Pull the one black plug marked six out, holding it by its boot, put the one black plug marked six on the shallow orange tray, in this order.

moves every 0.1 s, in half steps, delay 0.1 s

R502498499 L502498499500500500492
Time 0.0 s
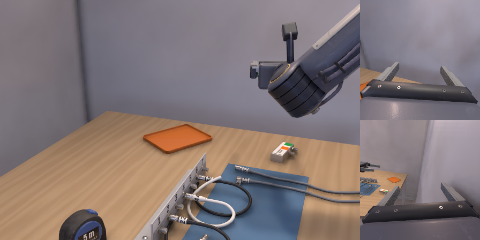C521 R670529514408507539536476590110e770482444 L557552467516507598599498484110e601491402

L494504493498494499500
L483514484491482496483
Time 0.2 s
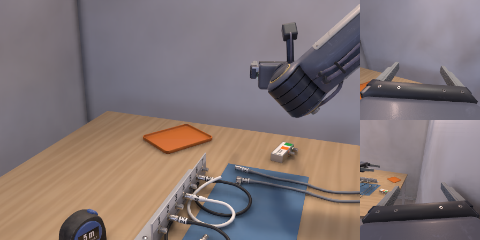C521 R670529514408507539536476590110e770482444 L556552467514508599599497486107e602491402

L473522476486474493500
L468526471483470492489
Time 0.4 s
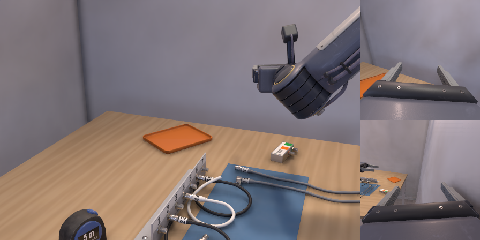C521 R670529514408507539536476590110e770482444 L554554465508511599600495493093e602490402

L465528470483466490500
L465528468483466490491
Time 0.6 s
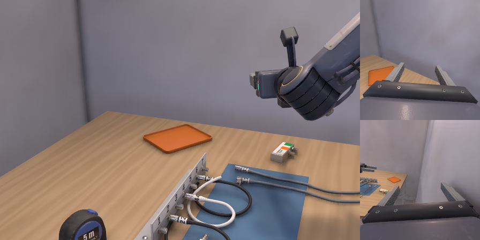C521 R670529514408507539536476590110e770482444 L550557462497517598600491505082e604489403

L467528467483466492500
L465526468483468492490
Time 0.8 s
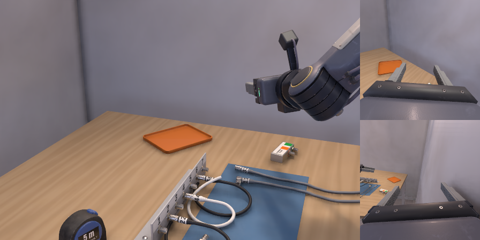C521 R670529514408507539536476590110e770482444 L546560459485524596598488518073e606488403

L467526469483468492500
L467528467483466492491
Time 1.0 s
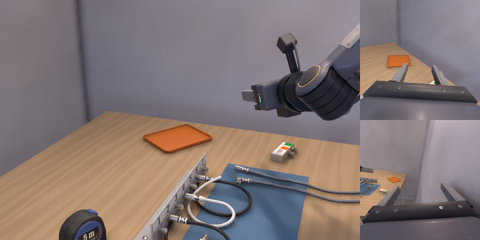C521 R670529514408507539536476590110e770482444 L542563455474530592594487531063e608487404

L469528467483468490500
L466528465481468491490
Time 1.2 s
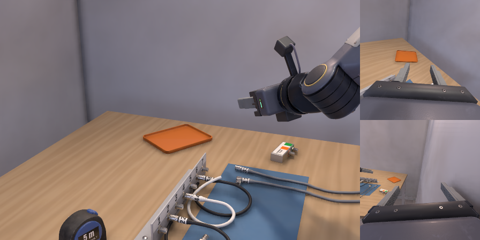C521 R670529514408507539536476590110e770482444 L538567452464537586589486543054e610486405

L468528465481466492500
L470528464483466492491
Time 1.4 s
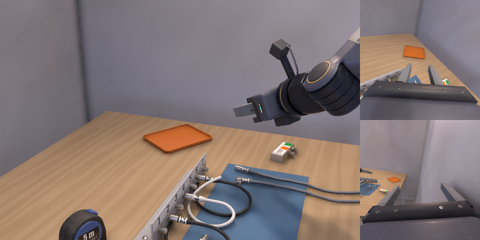C521 R670529514408507539536476590110e770482444 L534570448456544578583487555044e611485405

L469528467483468492500
R501500498 L469530467483468490495
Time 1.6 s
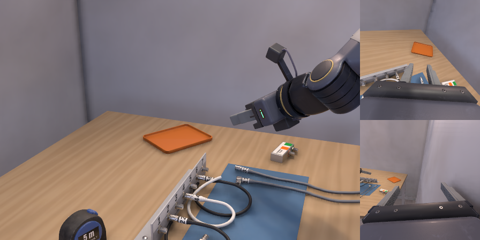C521 R670529514408507539536476590110e770482444 L530574444446552567573489568035e613485406

L469530469483468490500
L470532471483466492500
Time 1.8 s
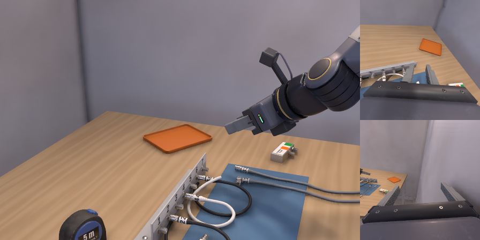C521 R670529514408507539536476590110e770482444 L527577441442556559566490574030e613485406

L470534473483466492500
L470534473483468492500
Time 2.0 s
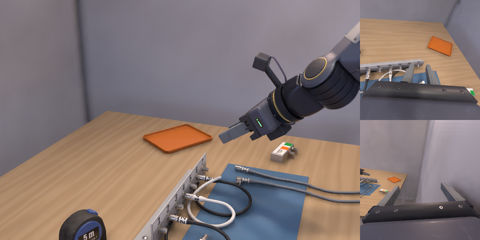C521 R670529514408507539536476590110e770482444 L524581438437561548556493583030e612485406

L473530476483470492500
L481522482488476493500
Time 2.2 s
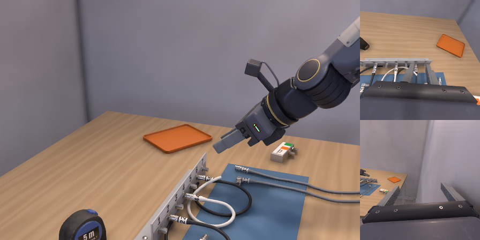C521 R670529514408507539536476590110e770482444 L520585436434566536546496589030e610486406

L491514490493486496500
L497504495496494499500
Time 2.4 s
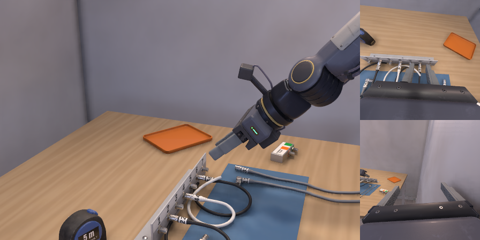C521 R670529514408507539536476590110e770482444 L518587434434569528538499592030e608487406

hold
hold
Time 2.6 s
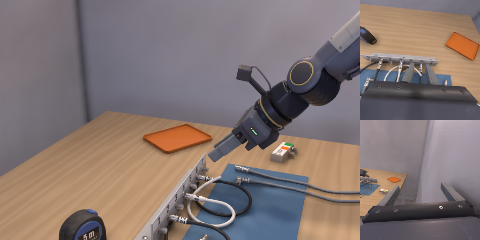C521 R670529514408507539536476590110e770482444 L518588434433570526537500593030e607487406

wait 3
L504496499
hold
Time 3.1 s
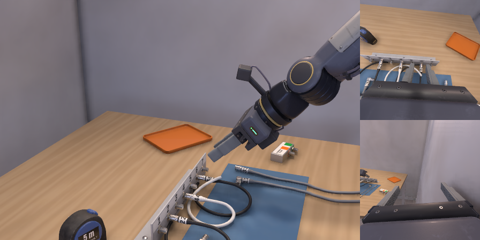C521 R670529514408507539536476590110e770482444 L518587434433570526537500593030e607487407

hold
L501500498500500500493
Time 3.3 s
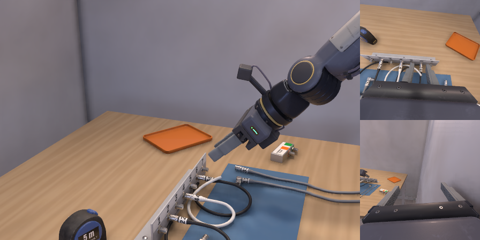C521 R670529514408507539536476590110e770482444 L518587434433570526537500593030e607487407

L500512500
L497528505500500500492
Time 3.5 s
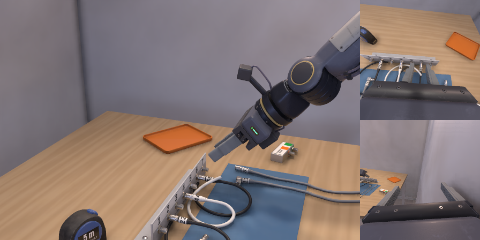C521 R670529514408507539536476590110e770482444 L518588434433570526537500593030e607487407

L497546511
L494552510
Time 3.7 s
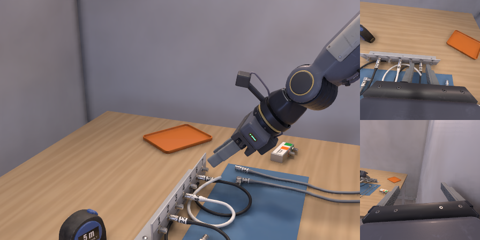C521 R670529514408507539536476590110e770482444 L518592435433570526537500593024e605488408

L496546507
L495536503e470522510
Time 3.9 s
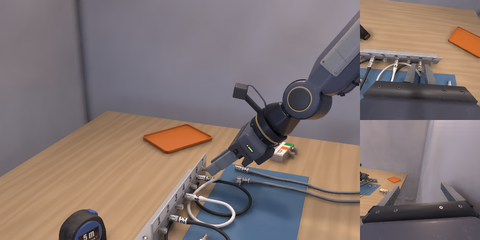C521 R670529514408507539536476590110e770482444 L517598436434570526537500593022e600491410

L498526501e476516504
L499518498e483512505
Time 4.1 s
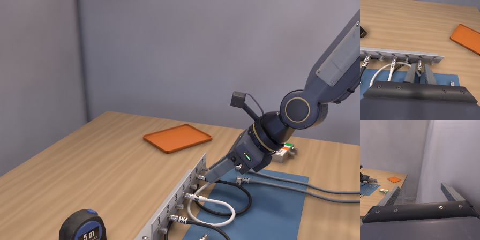C521 R670529514408507539536476590110e770482444 L516601436433570526537500593022e597493412

L502510501e491506504
hold
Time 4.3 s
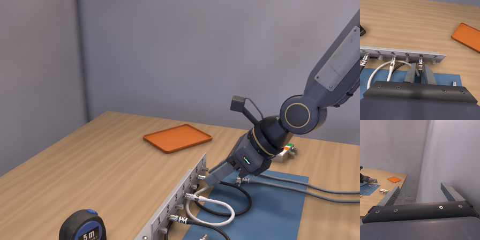C521 R670529513408507539536476590110e770482445 L516603436433570526537500593022e595495412

L502500501
L502500499500500500478
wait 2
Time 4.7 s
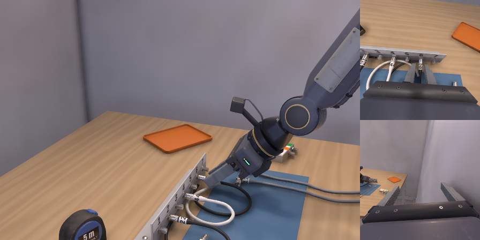C521 R670529514408507539536476590110e770482445 L516603436433570526537501593022e594495412

hold
hold
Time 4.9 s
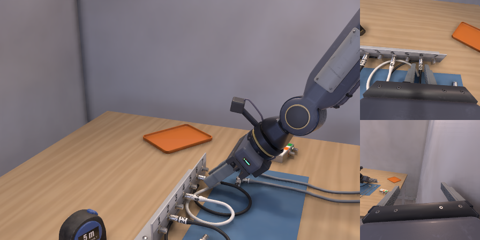C521 R670529514408507539536476590110e770482445 L516603436433570526537501593020e594495412

hold
L500498500
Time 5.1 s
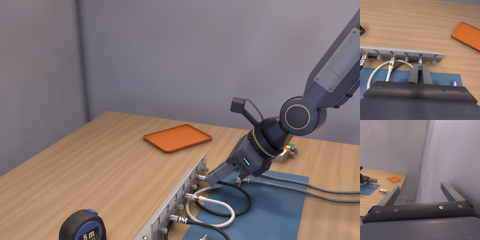C521 R670529514408507539536476590110e770482445 L516603436433570526537501593009e594495412

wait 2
L509498496
L517498494
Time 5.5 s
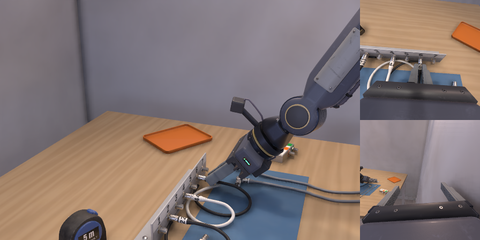C521 R670529514408507539536476590110e770482445 L516603436433570526537501593009e594495412

L528498489
L540494485
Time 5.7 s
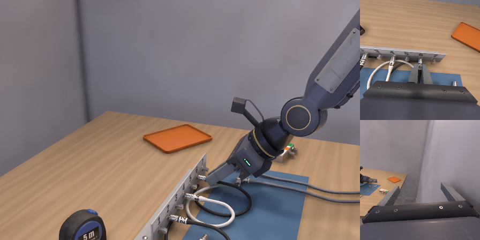C521 R669529514408507539536476590110e770482445 L517603436433569526537500593009e595495413

L546476486
L546456492
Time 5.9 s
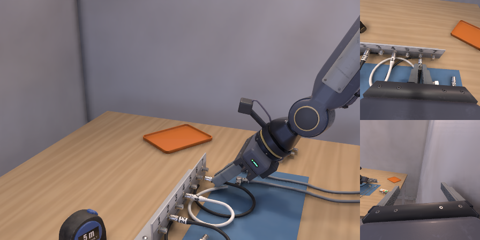C521 R670529514408507539536476590110e770482444 L521603435433569526537500593009e597493412

L545440497
L542430501
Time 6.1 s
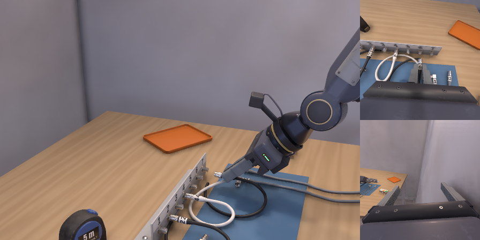C521 R670529514408507539536476590110e770482445 L527597434433570526537501593009e607487410

L538434502
L532444502502500499500
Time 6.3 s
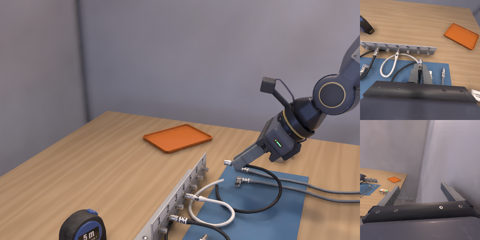C521 R670529514408507539536476590110e770482445 L531589434433570526537501593009e615483408

L523458500
L515474500
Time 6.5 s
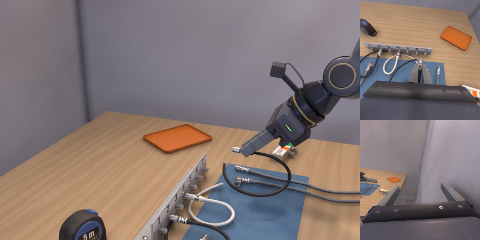C521 R670529514408507539536476590110e770482445 L533585434433570526537500593009e619482407

L508486500
L504494499
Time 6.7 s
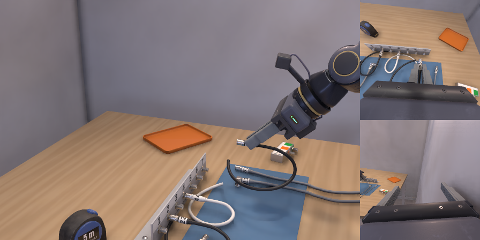C521 R670529514408507539536476590110e770482445 L535582434433570526537500593009e623481407

hold
hold
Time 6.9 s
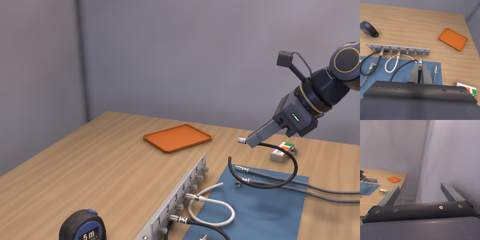C521 R670529514408507539536476590110e770482445 L535581434433570526537500593009e624481406

L492494517501502502500
L481488538501506502500
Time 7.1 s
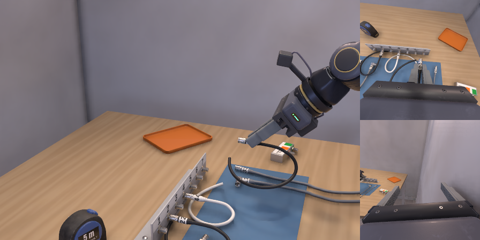C521 R670529514408507539536476590110e770482445 L535581434433570526537500593009e624481406

L469484564501510502500
L458478583501514502500
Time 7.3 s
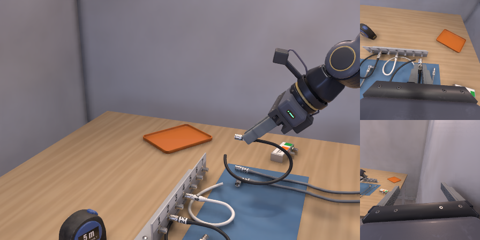C521 R670529514408507539536476590110e770482445 L533580438433569528539500592009e622481407

L453482595501514502500
L450486600501514502500
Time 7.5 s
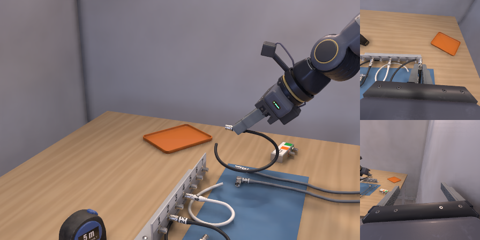C521 R670529514408507539536476590110e770482444 L527578450435569532544500590009e615483408

L449494598500516500500e432532508
L450500600498516499500e422542504
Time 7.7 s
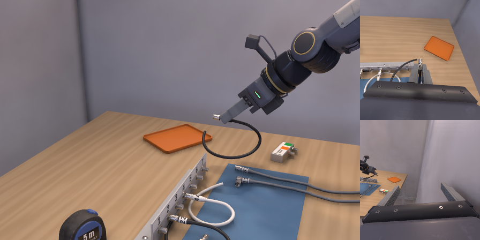C521 R670529514408507539536476590110e770482444 L523577458436568534548501588009e612485410

L449504596497514497500e419548507
L452506601497516495500e419556515
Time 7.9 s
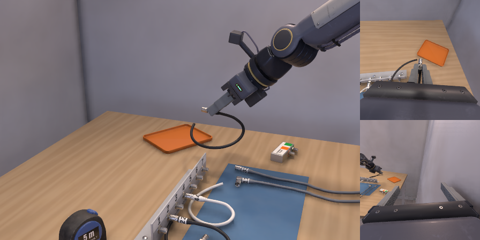C521 R670529514408507539536476590110e770482444 L518578470439569537553501585009e603489410

L452508601496516493500
L455514598496516491500
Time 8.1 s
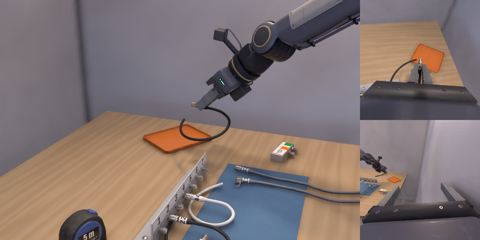C521 R670529514408507539536476590110e770482444 L511579484444572540559501581009e590499413

L461534587494514491500
L465558571494514491500
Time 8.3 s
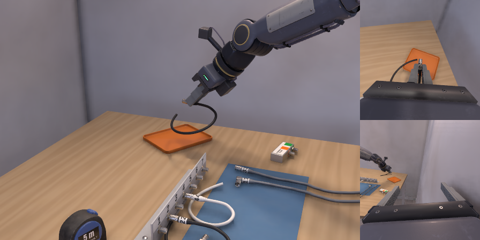C521 R670529514408507539536476590110e770482444 L507580492448574542562500578009e585503415

L479576545
L492582517
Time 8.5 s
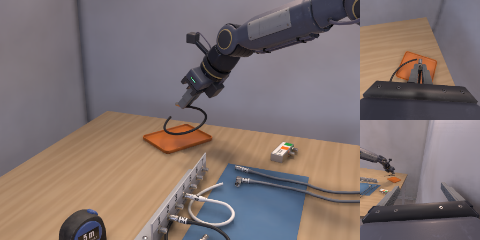C521 R670529514408507539536476590110e770482444 L503586500453577542567500575009e578512419

L502570501
L503554497
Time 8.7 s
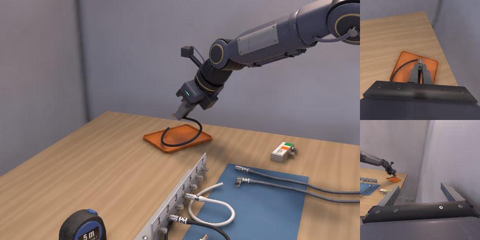C521 R669529514408507539536476590110e770482444 L501596503454578543567500574009e575518422

L503538497
L501524498
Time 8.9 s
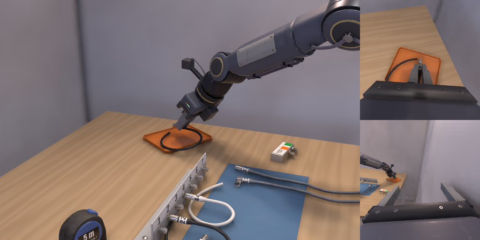C521 R670529514408507539536476590110e770482444 L502602503453577543567500574009e573520424

L502510499
hold
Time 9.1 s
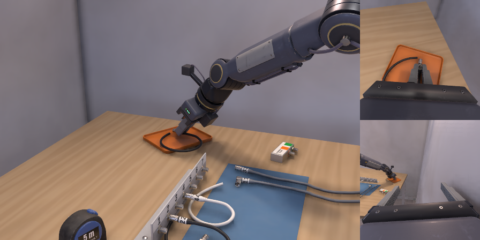C521 R670529514408507539536476590110e770482444 L502605503453577543567500574009e573522424

hold
L503498497
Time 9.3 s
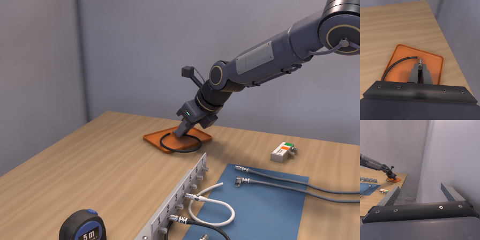C521 R670529514408507539536476590110e770482444 L502606503453577543567500574009e573522425

hold
L501496498500500500517
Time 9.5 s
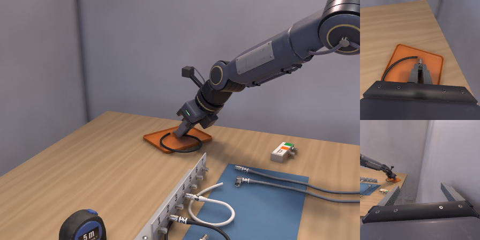C521 R670529514408507539536476590110e770482444 L502606503453577542567500574009e573522425

L502496499
hold
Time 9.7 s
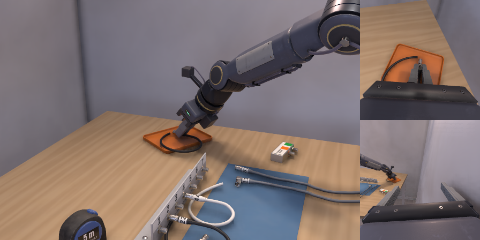C521 R670529514408507539536476590110e770482444 L502606503453578542567500574009e573522425

hold
hold
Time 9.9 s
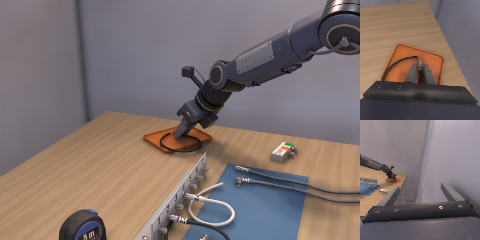C521 R670529514408507539536476590110e770482444 L502606503453578542567500574025e573522425

hold
L501494498
L503482497
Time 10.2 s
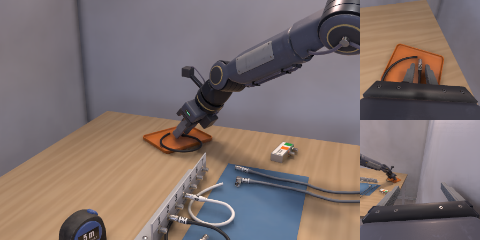C521 R670529514408507539536476590110e770482444 L502606503453578542567500574026e573522425

L507466494500500500513
L513446488
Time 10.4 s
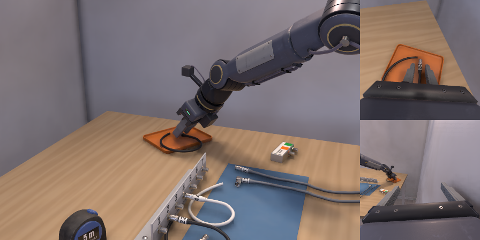C521 R670529514408507539536476590110e770482444 L502604502453578542567500574026e574520424

L519428485500500500530
L524422479
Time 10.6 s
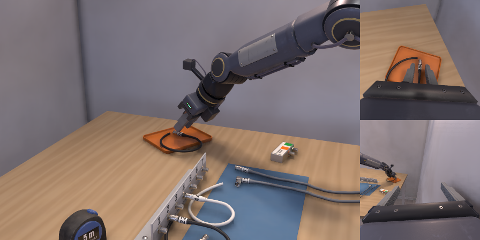C521 R670529514408507539536476590110e770482444 L503599502453578542567500574026e575518422

L527426478500502500534
L525436477
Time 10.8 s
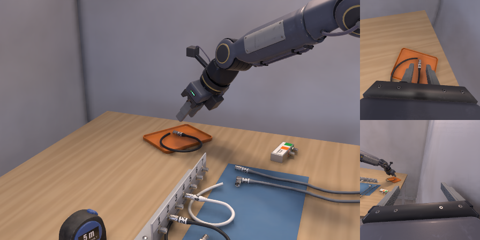C521 R670529514408507539536476590110e770482444 L505591500453578542567500574039e578513419

L522448480
L515464488
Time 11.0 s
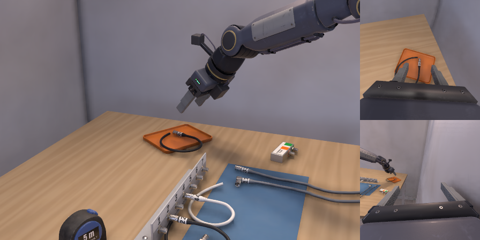C521 R670529514408507539536476590110e770482444 L508584497453577543568500574060e581508416

L511476493
L507486494
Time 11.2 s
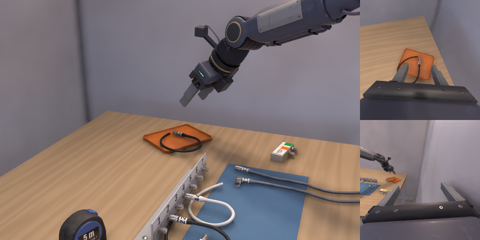C521 R670529514408507539536476590110e770482444 L509580496453578543568500574060e583506414

hold
hold
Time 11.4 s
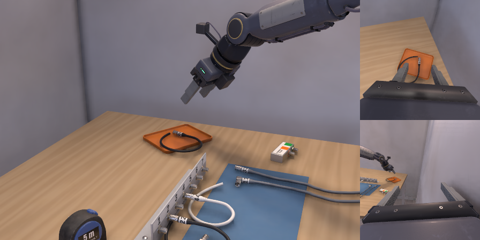C521 R670529514408507539536476590110e770482444 L510579495454578543568500574060e584505414

hold
hold
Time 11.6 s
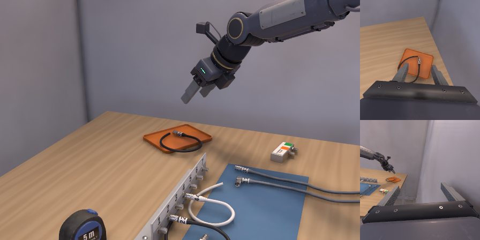C521 R670529514408507539536476590110e770482444 L510579495454578543568500574060e584505414

hold
hold
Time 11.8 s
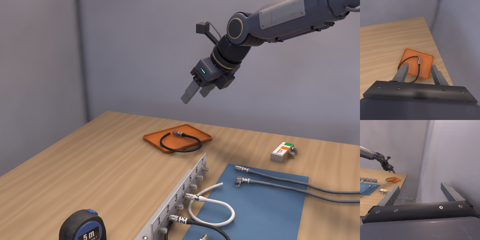C521 R670529514408507539536476590110e770482444 L510579495454578543568500574060e584505414

hold
hold
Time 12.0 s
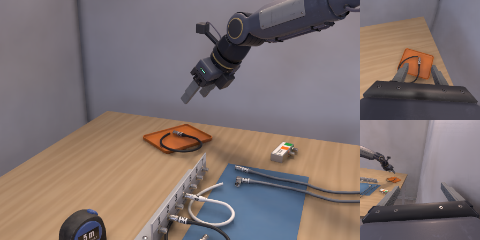C521 R670529514408507539536476590110e770482444 L510579495454578543568500574060e584505414

hold
hold
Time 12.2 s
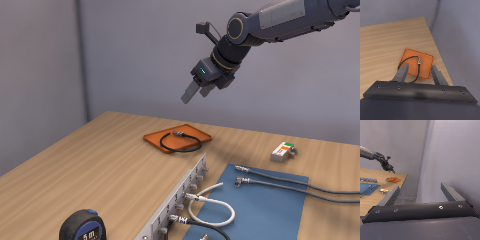C521 R670529514408507539536476590110e770482444 L510579495454578543568500574060e584505414

done
